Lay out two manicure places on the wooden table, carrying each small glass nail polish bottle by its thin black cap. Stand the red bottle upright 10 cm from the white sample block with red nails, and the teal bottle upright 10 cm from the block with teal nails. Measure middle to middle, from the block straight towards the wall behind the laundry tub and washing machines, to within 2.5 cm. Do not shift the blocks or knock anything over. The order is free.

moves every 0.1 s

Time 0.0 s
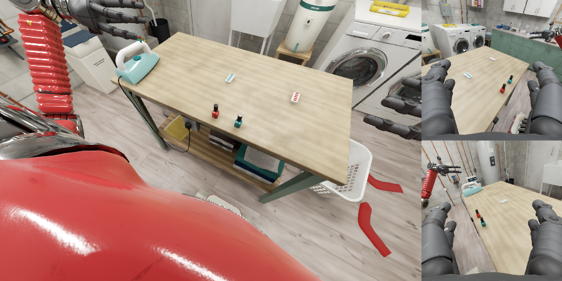C559 R593549299442516580581515556126t518426647i518574647m482574647r482426647e628580181 L449542374598517510512489401126t518574647i518426647m482426647r482574647e392584306

R500499499 L500499499
R500501500 L500501500
R500506500e500507500 L500506500e501508501
R500513500e501514500 L500513500e502516502
R500519500e501521500 L500519500e503523502
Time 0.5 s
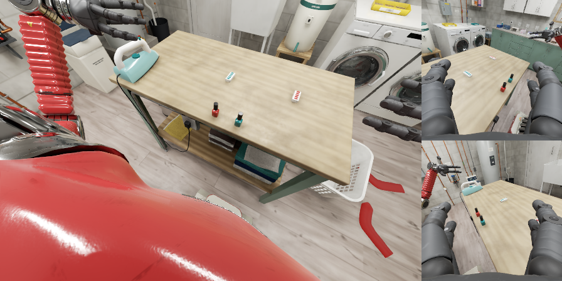C559 R593550298442516580581515556126t518426647i518574647m482574647r482426647e628579180 L448542374598518510512489401126t518574647i518426647m482426647r482574647e393584305

R500523500e499524500 L500523500e503525501
R499527500e498526499 L500527500e503527499
R499524499e499524499 L500524499e502525500
R500522499e500523500 L500522499e502524501
R500521500e501522500 L500521500e502523502
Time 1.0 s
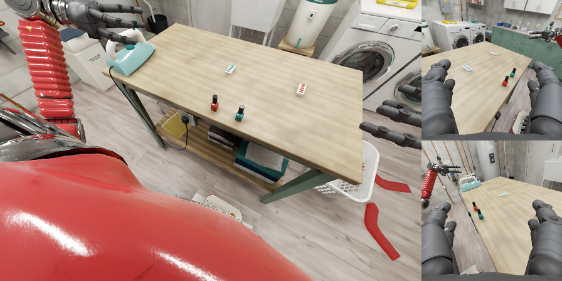C559 R591551296442516580581515556126t518426647i518574647m482574647r482426647e626580177 L447544372598517510512489401126t518574647i518426647m482426647r482574647e393585303

R500521500e501522500 L499521500e502523502
R500519500e501521500 L499519500e501522502
R500518499e501520500 L500518499e501521502
R500518499e501520501 L500518499e501522502
R500520499e501522500 L500520499e502524502
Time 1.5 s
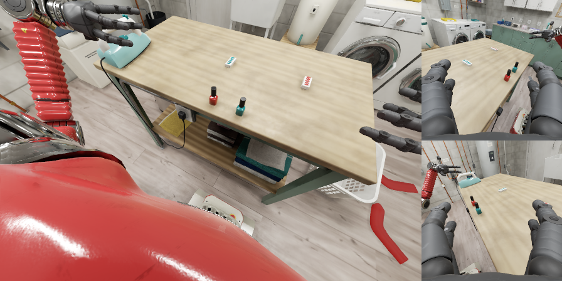C559 R590551294442516580581515556126t518426647i518574647m482574647r482426647e626581175 L446544369598518510512489401126t518574647i518426647m482426647r482574647e392587302

R499520500e501522501 L500520500e502523503
R499519499e501522501 L500519499e503523503
R499516499e502520501 L499516499e502522504
R500510499e504515502 L499510499e501518505
Le501509504
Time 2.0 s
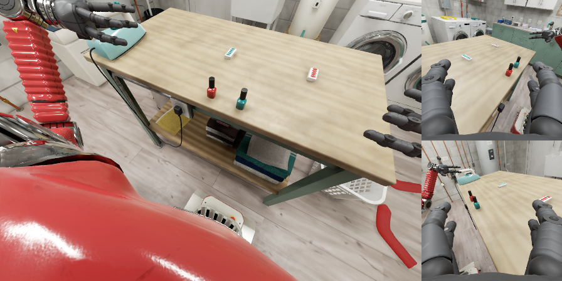C559 R588549290442516580581515556126t518426647i518574647m482574647r482426647e625579172 L444541366598517510512489401126t518574647i518426647m482426647r482574647e391586300

hold
L499498498
hold
hold
L504500504499499502500t500499500i500502500m500502500r500498500
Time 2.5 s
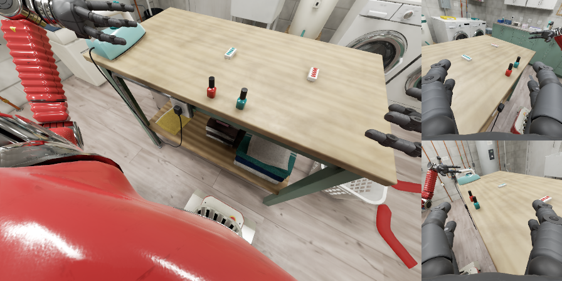C559 R588548290442516580581515556126t518426647i518574647m482574647r482426647e625580172 L444541366598518510512489401126t518574647i518426647m482426647r482574647e391587301

R499499499 L509500507498497504500t500495500i500505500m500505500r500495500
L516501512497495506500t500492500i500508500m500508500r500492500
L522501515497493508500t500490500i500510500m500510500r500490500
L529502516496492511500t500490500i500510500m500510500r500490500
L534502514494491513500t500492500i500510500m500510500r500490500
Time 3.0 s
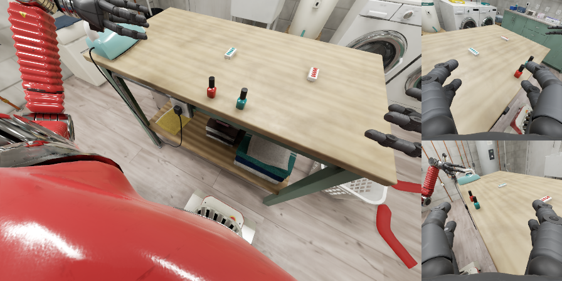C559 R588548290442516580581515556126t518426647i518574647m482574647r482426647e625580172 L455543373593533518524486404105t518561647i518439647m482439647r482561647e389581304

L536503509494490513500t500494500i500511500m500511500r500489500
L538503503494489514500t500495500i500511500m500511500r500489500
L538503496494489514500t500494500i500511500m500511500r500489500
L538502491494490513500t500493500i500511500m500511500r500489500
L532502489495492510500t500492500i500511500m500511500r500489500
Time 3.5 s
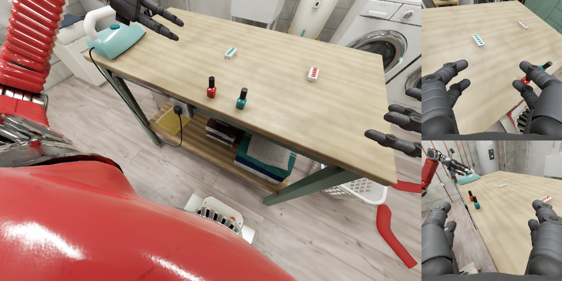C559 R588548290442516580581515556126t518426647i518574647m482574647r482426647e625580172 L473546374578555528543484411082t518552647i518454647m482454647r482546647e382562310

L523502489497494507500t500492500i500511500m500511500r500489500
L520502489497495506500t500492500i500505500m500505500r500495500
L519501488497495506500t500491500i500505500m500505500r500495500e499471508
L519502487497495506500t500492500e509487514
L520502484497495506500t500499499i500504499m500504499r500496499e520507521
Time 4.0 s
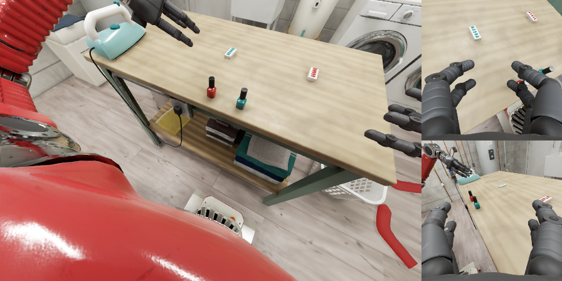C559 R588549290442516580581515556126t518426647i518574647m482574647r482426647e625580172 L485548367566567532555485418058t518538647i518464647m482464647r482536647e382548315

L521503483497496507500t500492498i500515497m500515497r500485497e530519527
L523502481497495507500t500498500i500501500m500501500r500499500e538521530
L528504475496494508500t500496500i500503500m500503500r500497500e545515533
L534505467495493510500t500500501i500493501m500493501r500507501e554506537
L537505462495492511500e555494536
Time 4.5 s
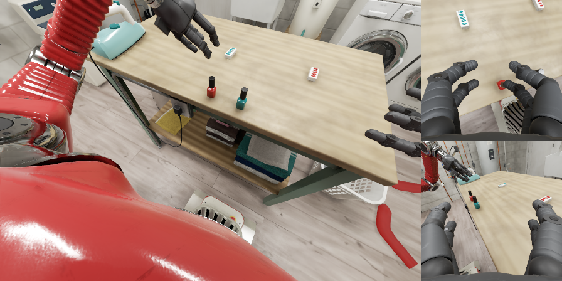C559 R588548290442516580581515556126t518426647i518574647m482574647r482426647e625580172 L499551354551579533566489425050t518535646i518468646m482468646r482532646e402555331

L536506459496492511500e552480531
L533507458496492510500e548472527
L531508459495493509500e546468522
L529510462495494508500e543469517
L525510465496495508500e541470512
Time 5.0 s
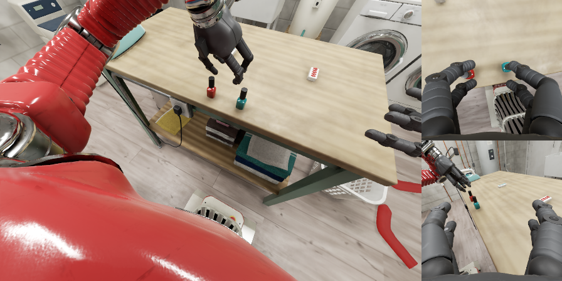C559 R588548290442516580581515556126t518426647i518574647m482574647r482426647e625580172 L516556333532589533576496436053t518535647i518466646m482466646r482534646e428542344

L520510470497496507500e536475508
L515509477497496505500e526481505
L510508484498497503500e517488503
L505506490498498502500e508491501
hold
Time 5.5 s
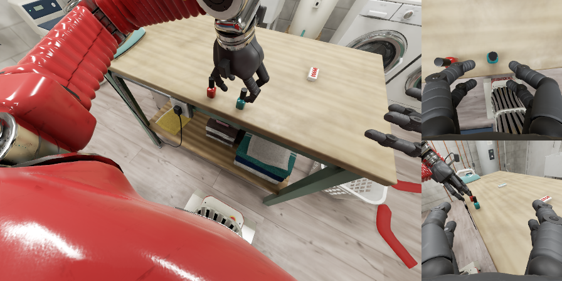C559 R588548290442516580581515556126t518426647i518574647m482574647r482426647e625580172 L522561324523592531580500440053t518535647i518466646m482466646r482534646e441532346

L500500498
hold
hold
hold
hold
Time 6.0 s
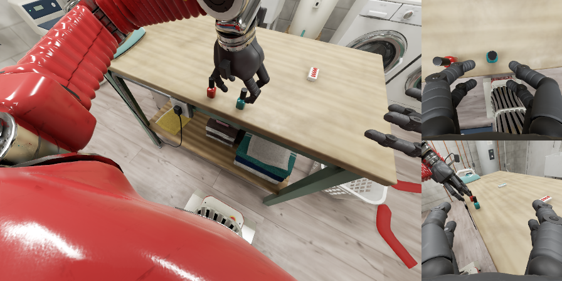C559 R588549290442516580581515556126t518426647i518574647m482574647r482426647e625580172 L522561324523592531580500440053t518535647i518466646m482466646r482534646e442532346

hold
L500497499
hold
hold
hold
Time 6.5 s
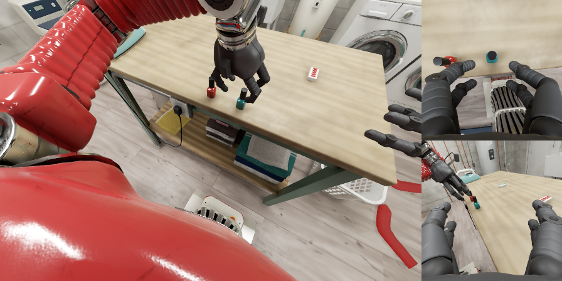C559 R588549290442516580581515556126t518426647i518574647m482574647r482426647e625580172 L522561324523592531580500440053t518535647i518466646m482466646r482534646e442532346

L500504501t500497500i500503500m500503500r500497500e497500500
L501510502t500493500i500506500m500506500r500494500e494500500
L503516504i500509500m500509500r500491500e495499499
L505519506t500495500i500505500m500505500r500495500e495504500
L505519506t500495500i500505500m500505500r500495500
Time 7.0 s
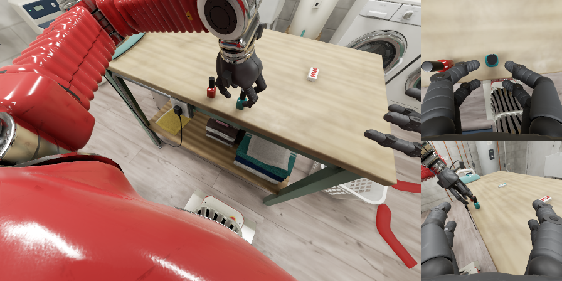C559 R588549290442516580581515556126t518426647i518574647m482574647r482426647e625580172 L523569326523592531580500440038t518527647i518473646m482473646r482527646e440532346

L504516505t500497500
L502510503t500494498i500508498m500508498r500492498
L501506501t500499500i500502500m500502500r500498500
Lt500496499i500504499m500504499r500496499
L500500500t500501501i500498501m500498501r500502501
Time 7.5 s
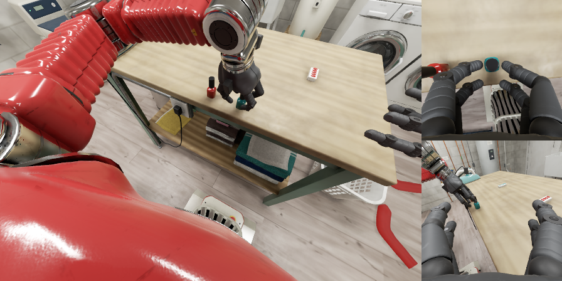C559 R588549290442516580581515556126t518426647i518574647m482574647r482426647e625580172 L524573327523592531580500440028t518522646i518478646m482478646r482522646e440535346

hold
Lt500499501i500501501m500501501r500499501
Lt500494500i500506500m500506500r500494500
Lt500491500i500509500m500509500r500491500
Lt500495500i500505500m500505500r500495500
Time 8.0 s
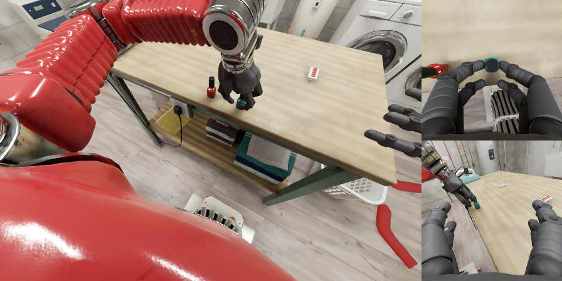C559 R588549290442516580581515556126t518426647i518574647m482574647r482426647e625580172 L524573327523592531580500440017t518516647i518483646m482483646r482517646e440535346

Lt500495500i500504500m500504500r500496500
Lt500498499i500502499
Lt500494497i500509497m500508497r500492497
Lt500490496i500515494m500513495r500487495
Lt500489495i500517493m500514494r500486494
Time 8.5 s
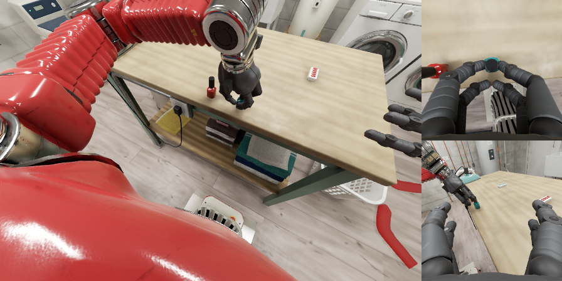C559 R588549290442516580581515556126t518426647i518574647m482574647r482426647e625580172 L524573327523592531580500440014t518514646i518485646m482493643r482507643e440535346

Lt500488496
Li500517494
hold
hold
L500494500
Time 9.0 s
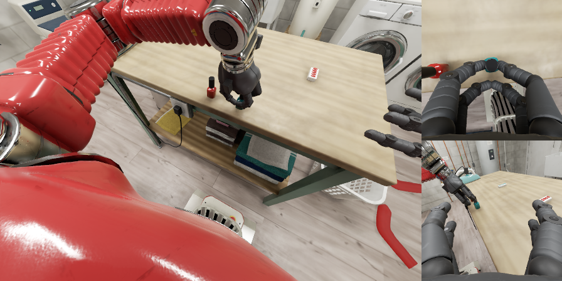C559 R588549290442516580581515556126t518426647i518574647m482574647r482426647e625580172 L524573327523592531580500440013t518514647i518485646m482494643r482506643e440535346

L500489501
L501483506
L501479513
L502478524501499500500
L503481534501498500500
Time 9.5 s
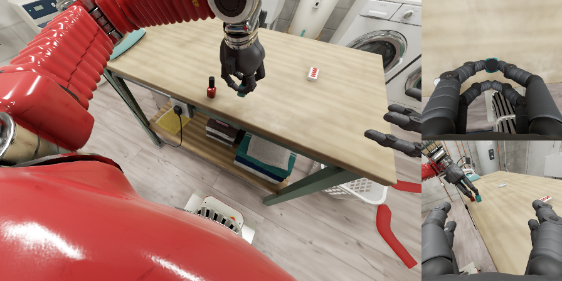C559 R588549290442516580581515556126t518426647i518574647m482574647r482426647e625580172 L525564335523592532581500441013t518514647i518485647m482494643r482506643e439532346

L504484543501498499500
L505487550500497499500
L505491551500497500500
L506493552501497500500
L506495553
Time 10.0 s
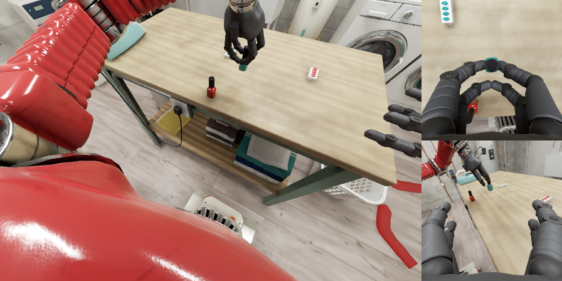C559 R588549290442516580581515556126t518426647i518574647m482574647r482426647e625580172 L528559362522592532583500445013t518514647i518485647m482494643r482506643e438530346

L505496552501498499500
L505497551501497499500
L505498552502497500500
L505499551502497500500
L505499552501497499500
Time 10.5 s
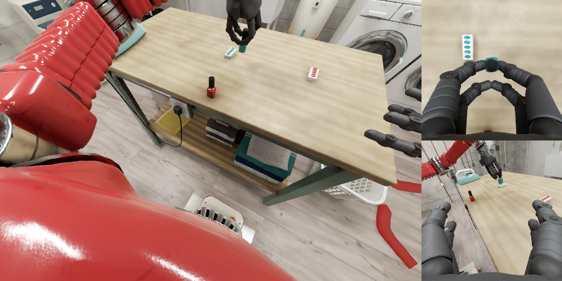C559 R588549290442516580581515556126t518426647i518574647m482574647r482426647e625580172 L531559390520592534586500449013t518514647i518485647m482494643r482506643e444530346

L506500552501497499500
L506501552
L506503551502498500500
L506505550502497499500
L506508543502497499500
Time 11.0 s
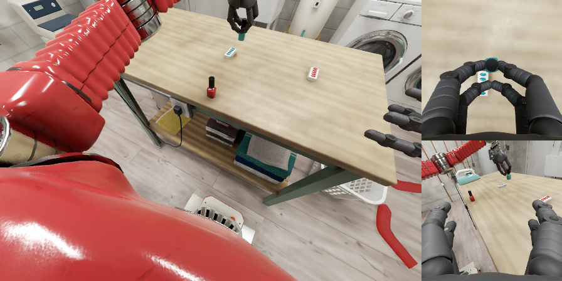C559 R588549290442516580581515556126t518426647i518574647m482574647r482426647e625580172 L534562417519592535588499453013t518514647i518485647m482494643r482506643e459528346

L505510536
L503512525502499500500
L502514516
L502513509
L501509503
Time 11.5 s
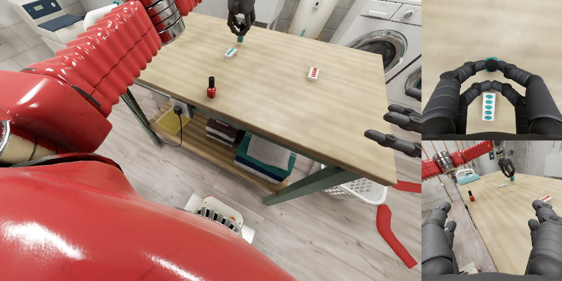C559 R588549290442516580581515556126t518426647i518574647m482574647r482426647e625580172 L535569428519591537589500454013t518514647i518485647m482494643r482506643e473528343

hold
hold
hold
hold
hold
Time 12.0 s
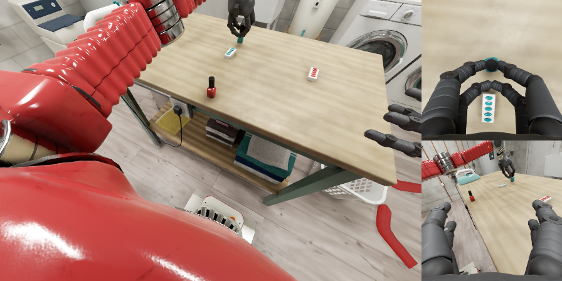C559 R588549290442516580581515556126t518426647i518574647m482574647r482426647e625580172 L535570428519591537589500454013t518514647i518485647m482494643r482506643e473529343

hold
hold
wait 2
L500502499
L500506499
L499507499
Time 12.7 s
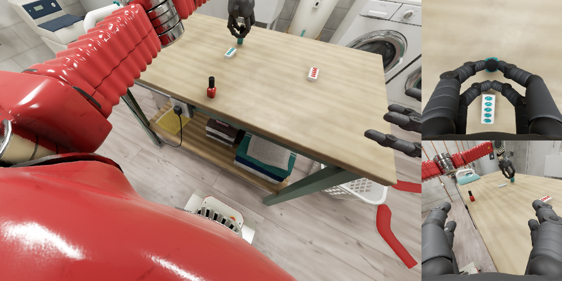C559 R588549290442516580581515556126t518426647i518574647m482574647r482426647e625580172 L536572428519591537589500454013t518514647i518485647m482494643r482506643e473530343

L499505499
hold
hold
hold
L500499500t500494498i500509497m500503499r500497499
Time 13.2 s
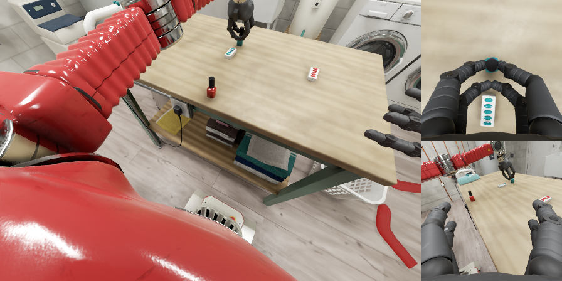C559 R588549290442516580581515556126t518426647i518574647m482574647r482426647e625580172 L535573428519591537589500454013t518514647i518485647m482494643r482506643e472531343

Lt500501500i500501500m500501500r500499500
Li500499500m500499500r500501500
hold
Lt500500499i500499500m500499500r500501500
Lt500501500i500499500m500499500r500501500
Lt500505500i500496500m500496500r500504500
Li500496500
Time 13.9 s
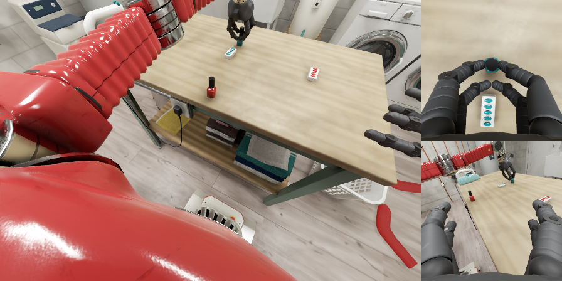C559 R588549290442516580581515556126t518426647i518574647m482574647r482426647e625580172 L536573428519591537589500454019t518518647i518482647m482491643r482509643e472531343

L499498499t500503500i500497500m500494501r500506501
Li500499500m500493502r500507502
Li500501500m500493503r500507503
Lm500494502r500506502
hold
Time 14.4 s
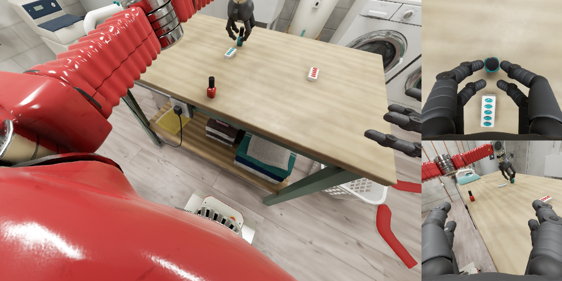C559 R588549290442516580581515556126t518426647i518574647m482574647r482426647e625580172 L535573428519591537589500454025t518521647i518480647m482482646r482518646e472531343

hold
R495499503499500499500t500503500i500497500m500497500r500503500 L499495498t500503500i500497500m500496501r500504501
R488499507497501498500t500507500i500493500m500493500r500507500 L498490496t500506500i500493500m500493501r500507501
R479498513495501496500t500510500i500490500m500490500r500510500 L495483493t500509500i500490500m500490501r500510501
R472498517494502495500t500510500i500490500m500490500r500510500e518482527 L491478490t500510500i500489500m500488500r500512500
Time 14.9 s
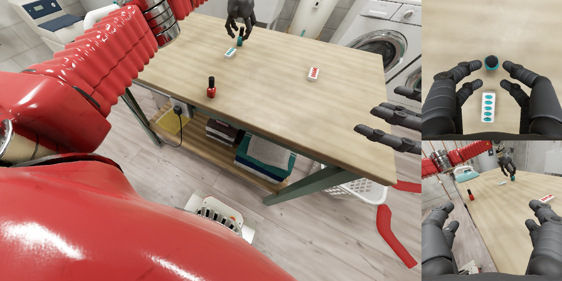C559 R585549293443520580582515555121t518431647i518568647m482568647r482432647e629575176 L535571427519591537589500454032t518525647i518476647m482477647r482523647e469530344

R467499520493502494500t500509500i500490500m500490500r500510500e511499546 L488474487t500511500i500488500m500488500r500512500
R464500522492502494500t500507500i500490500m500490500r500510500e500516564 L485472485t500509500i500491500m500490500r500510500
R460499525490503493500t500505500i500489500m500489500r500511500e496515577 L479468482499498500500t500505500
R457499525489503492500t500505500i500489500m500489500r500511500e494503581 L471467479499496500500
R454499525489503492500t500506500i500489500m500489500r500511500 L464465476499495500500
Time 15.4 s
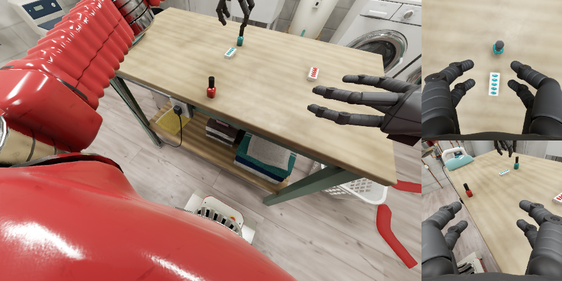C559 R567550305449538577586514549093t518444647i518552647m482552647r482448647e630578209 L527557419518591538590500456058t518538647i518463647m482463647r482537647e453525346

R453500525489503492500t500507500i500490500m500490500r500510500 L459468474499494500500
R453501524489503491500t500508500i500496500m500496500r500504500 L457471475499494500500
R452502523489503491500t500508500i500496500m500496500r500504500 L455474475499493500500
R451502521489503492500t500505500i500500499m500500499r500500499e468473569 L455478476498493500500
R450503521489503492500t500504500i500487499m500487499r500512499e465467563 L456479477499494500500
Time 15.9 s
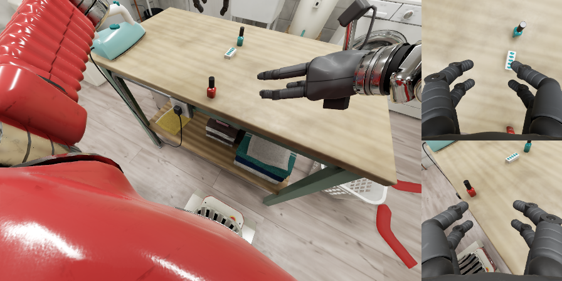C559 R540552319462562569590509542070t518456647i518542647m482542647r482458647e618567250 L503541405514591539594500467059t518538647i518463647m482462647r482538647e431522344

R451504520489503491500t500499500i500499500m500499500r500501500e460468556 L461484481499495501500
R451505519489503491500t500502499e454472550 L468487484499496501500
R454508518489503492500t500504500i500498500m500498500r500502500e453477542 L476491488499497500500
R458509516490503493500t500503500i500502500m500502500r500498500e456481533 L484494492499498500500
R465510514492502494500 L491496495
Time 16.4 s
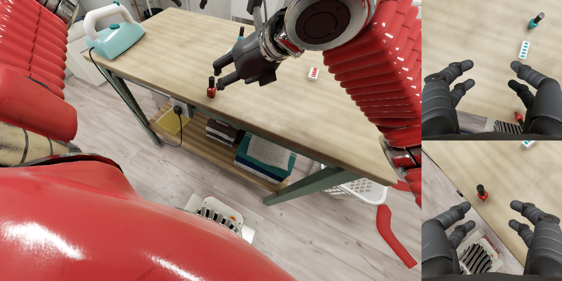C559 R516557329476579556594503535062t518460647i518537647m482537647r482462647e596553275 L487536398511591539596500474059t518538647i518463647m482462647r482538647e418522340

R473510511494502495500
R483509507495501496500
R491507504497501498500
R496504502
R499501500500500500500
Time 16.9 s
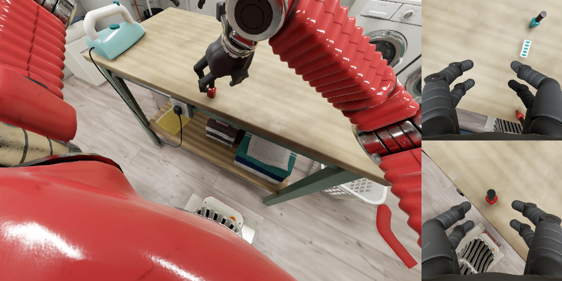C559 R508562333483585550595500533065t518460647i518540647m482540647r482460647e586551280 L486536398511592539597500474059t518538647i518463647m482462647r482538647e418522340

hold
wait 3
R499498499
R499497499
hold
hold
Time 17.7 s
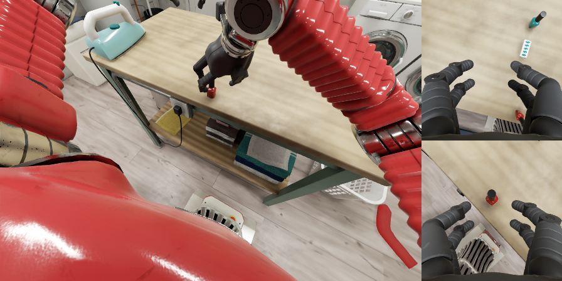C559 R508562333483585550594500533065t518460647i518540647m482540647r482460647e585550280 L486536398511592539597500474059t518538647i518463647m482462647r482538647e418521340

R499500499
R499504501t500504500i500496500m500496500r500504500
R498509505t500507500i500493500m500493500r500507500
R497515509t500510500i500490500m500490500r500510500
R495519511t500503499i500495499m500495499r500505499
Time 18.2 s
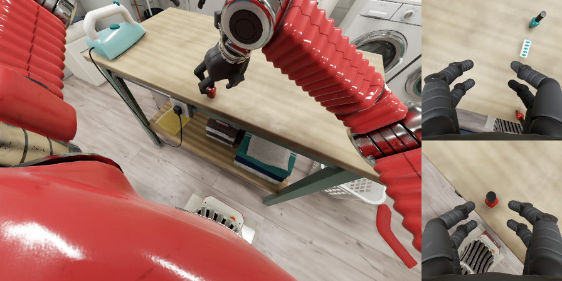C559 R507567336483585550594500533050t518467647i518533647m482533647r482467647e585553280 L486536398511592539597500474059t518538647i518463647m482462647r482538647e418522340

R495520511t500507498i500489498m500489498r500511498
R496515509t500502500i500498500m500498500r500502500
R497511506500500500500i500498500m500498500r500502500
R499506503t500505500i500493499m500493499r500507499
R499502501t500501500i500499500m500499500r500501500
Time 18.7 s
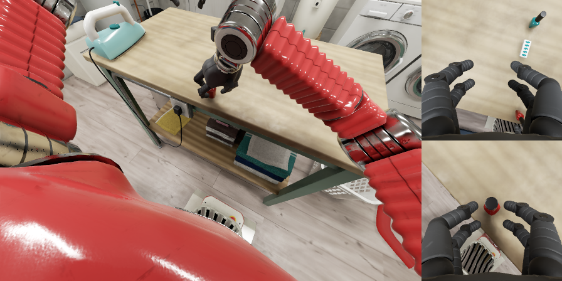C559 R505574340483585550594500533037t518473646i518525646m482525646r482474645e583557279 L486536398511592539597500474059t518538647i518463647m482462647r482538647e418522340

Ri500502501m500502501r500498501
hold
R500498499t500501501i500499501m500499501r500501501
Rt500505500i500494500m500494500r500506500
Rt500509500i500490500m500490500r500510500
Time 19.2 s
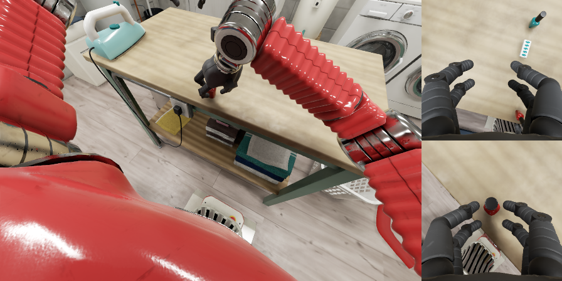C559 R505574340483585550594500533034t518475647i518525647m482525647r482475647e583557279 L486536398511592539597500474059t518538647i518463647m482462647r482538647e418522340

Rt500511500i500489500m500489500r500511500
Rt500511500i500489500m500489500r500511500
Rt500503499i500495498m500495498r500505498
Rt500501500i500499500m500499500r500501500
Rm500498500r500502500
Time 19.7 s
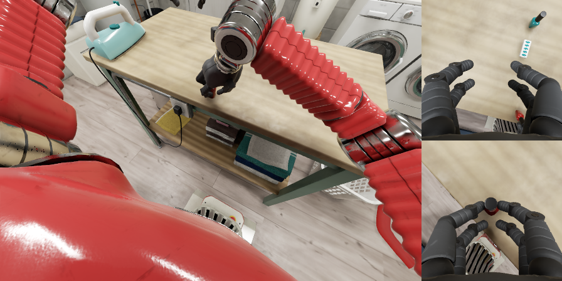C559 R505574340483585550594500533018t518483647i518517647m482515646r482485646e583557279 L486536398511592539597500474059t518538647i518463647m482462647r482538647e418522340

Rt500506499i500493499m500494499r500506499
Rt500510496i500486494m500487495r500513495
Rt500512495i500481492m500485493r500515493
hold
Rt500512495m500491496
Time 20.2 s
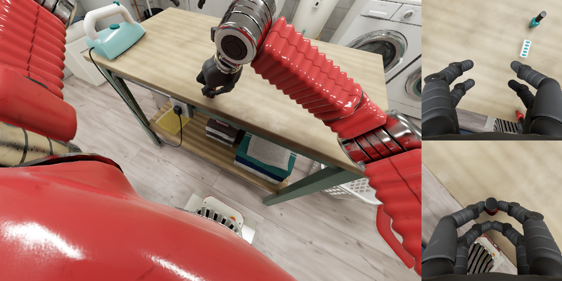C559 R505574340483585550594500533014t518485646i518515646m482506643r482494643e583557279 L486536398511592539597500474059t518538647i518463647m482462647r482538647e418522340

hold
hold
R500494499
R502489500e502491502
R507482503
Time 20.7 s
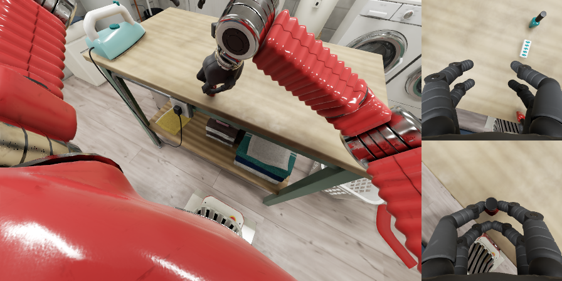C559 R506571340483585550594500533013t518485646i518515646m482506643r482494643e584555280 L486536398511592539597500474059t518538647i518463647m482462647r482538647e418521340

R515479506500502500500
R525479511500504500500
R535481516500506500500
R543485520501508500500
R547488521501509500500
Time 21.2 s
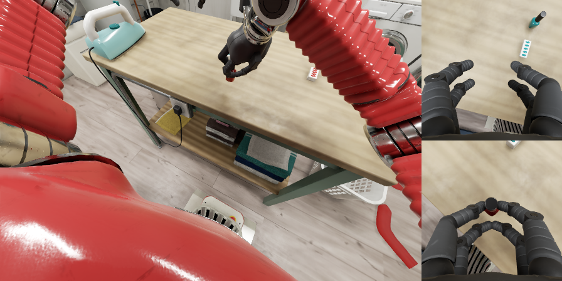C559 R523562348488585552597500523013t518485646i518515646m482506643r482494643e590550278 L486536398511592539597500474059t518538647i518463647m482462647r482538647e418521340

R548491522501509500500e520493491
R549493522501509500500e520492491
R549495522500509499500
R549496522500509499500
R550496523501509500500
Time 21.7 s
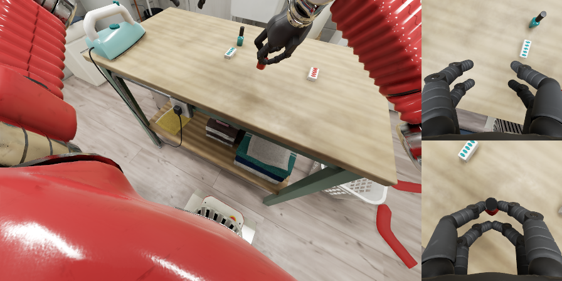C559 R550560361496585553600500507013t518485646i518515646m482506643r482494643e599546274 L486536398511592539597500474059t518538647i518463647m482462647r482538647e418522340

R549497522501509500500
R549498522501509500500
R549498523501509500500
R550499522501509499500e506491497
R549499522501508499500e503489499
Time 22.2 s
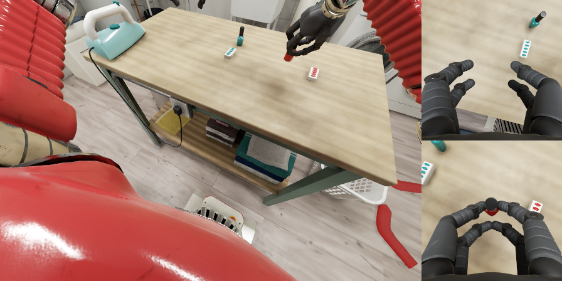C559 R577560373505584554600500491013t518485646i518515646m482506643r482494643e603544272 L486536398511592539597500474059t518538647i518463647m482462647r482538647e418522340

R550500522501509499500e500490501 L499498499
R549502522501509500500e496491504
R548504523501509500500e492490506
R546504522501508500500e488488508
R541507519501508499500e485488510
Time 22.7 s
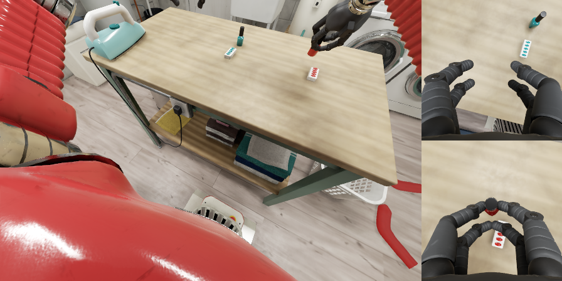C559 R603563385513584552597500476013t518485646i518515646m482506643r482494643e599537275 L486536398511592539597500474059t518538647i518463647m482462647r482538647e417521340

R535509516501507499500
R526513512
R517515508501502500500
R508513505
R503508502
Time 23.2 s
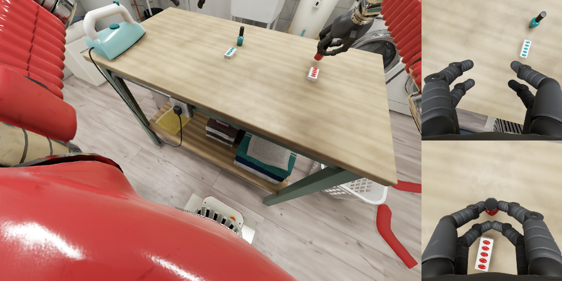C559 R614570390516584552596500470013t518485646i518515646m482506643r482494643e592534279 L486536398511592539597500474059t518538647i518463647m482462647r482538647e417521340

R500504500
hold
hold
hold
hold
R500501499
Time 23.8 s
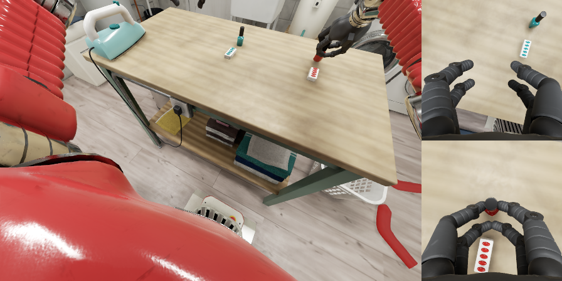C559 R614571390516584552596500470013t518485646i518515646m482506643r482494643e592535279 L486536398511592539597500474059t518538647i518463647m482462647r482538647e418521340

R499505499
R499506499
R500504499
hold
hold
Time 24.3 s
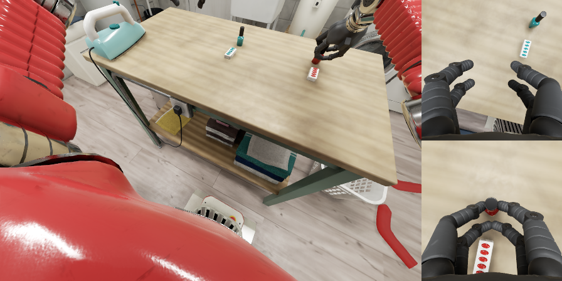C559 R614574390516584553596500470013t518485646i518515646m482506643r482494643e593537278 L486536398511592539597500474059t518538647i518463647m482462647r482538647e418521340

hold
Rt500509497i500487495m500494498r500506498
Rt500503499i500495499m500498499r500502499
Rt500499500i500501500m500501500r500499500
hold
Rt500499500m500501500r500499500
Ri500501500
Rt500497500i500503500m500503500r500497500
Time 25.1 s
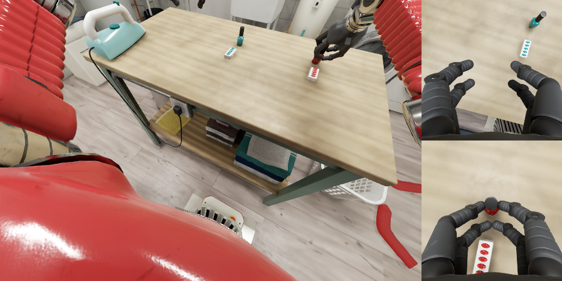C559 R614574390516584553596500470018t518483647i518517647m482508644r482492644e593537278 L486536398511592539597500474059t518538647i518463647m482462647r482538647e418521340

Rt500496500i500504500m500503500r500497500
Ri500502500m500503500r500497500
Rt500499500m500507502r500494502
R499498499m500508502r500493502
R499495497t500497500i500504500m500511502r500489502
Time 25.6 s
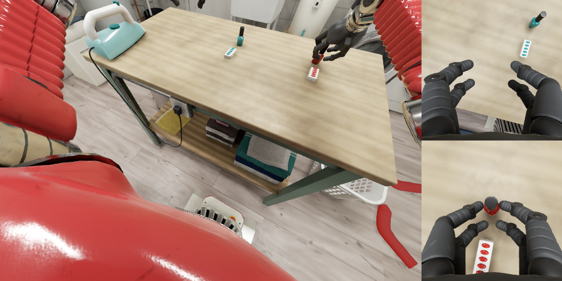C559 R614574390516584552596500470024t518480647i518520647m482516645r482485645e593537278 L486536398511592539597500474059t518538647i518463647m482462647r482538647e418521340

R498492494t500493500i500507500m500512502r500488502
R497486490t500490500i500510500m500513501r500487501
R496480486t500489500i500512500m500513501r500487501
R496474480t500489500i500512500m500513500r500487500
R494471474t500492500i500509500r500490500
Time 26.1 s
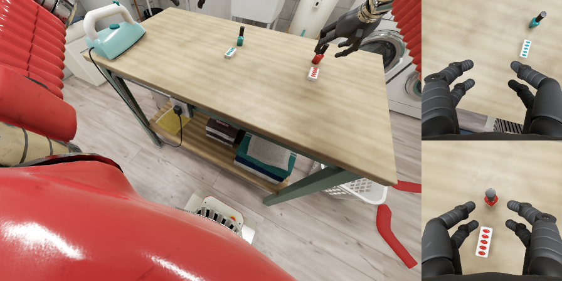C559 R612565383516583553596500470054t518465647i518534647m482534647r482466647e601539274 L486536398511592539597500474059t518538647i518463647m482462647r482538647e418521340

R493468467498501500500m500506500e526496482
R492465461496501501500
R492465458495501502500
R493468456495501502500
R493471453495502502500
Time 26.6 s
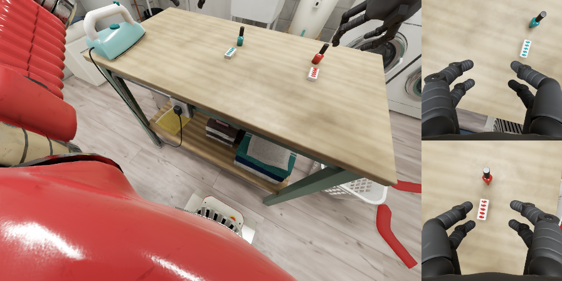C559 R608549361516587547595500468060t518462647i518538647m482538647r482462647e614536264 L486536398511592539597500474059t518538647i518463647m482462647r482538647e418521340

R493472451494502502500
R493475454494501502500e518486481
R494478458495501502500e521477476
R495482464496501501500e518476478
R496486470496501501500e514480480
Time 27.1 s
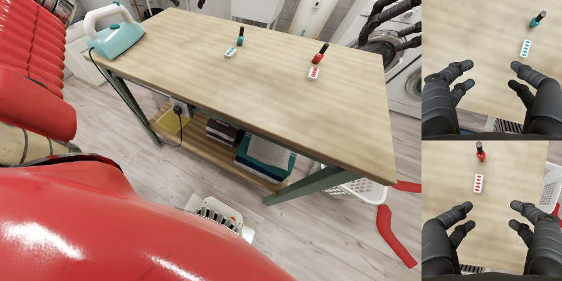C559 R605538340515590540594499466060t518462647i518538647m482538647r482462647e624529253 L486536398511592539597500474059t518538647i518463647m482462647r482538647e417521340

R497490480e509486486
R498493486e505491492
R498497493499500501500e503496495
hold
R500499499
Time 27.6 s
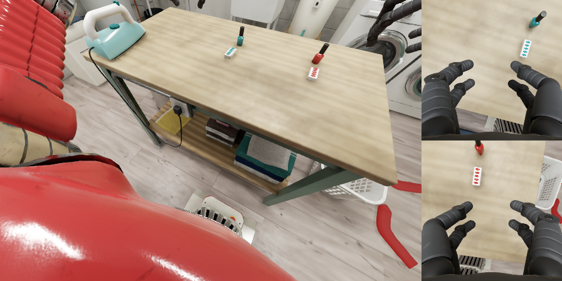C559 R605537335514591538594500465060t518462647i518538647m482538647r482462647e627524249 L486536398511592539597500474059t518538647i518463647m482462647r482538647e418521340

hold
hold
hold
hold
hold
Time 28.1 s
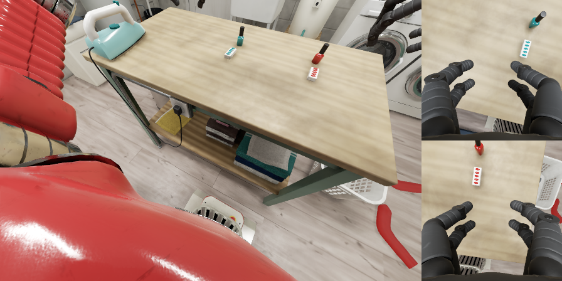C559 R605536335514591538594500465060t518462647i518538647m482538647r482462647e627524249 L486536398511592539597500474059t518538647i518463647m482462647r482538647e418521340

hold
hold
hold
hold
hold
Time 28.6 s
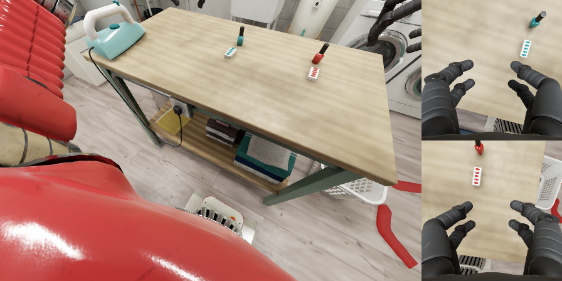C559 R605536335514591538594500465060t518462647i518538647m482538647r482462647e627524249 L486535398511592539597500474059t518538647i518463647m482462647r482538647e418521340

done
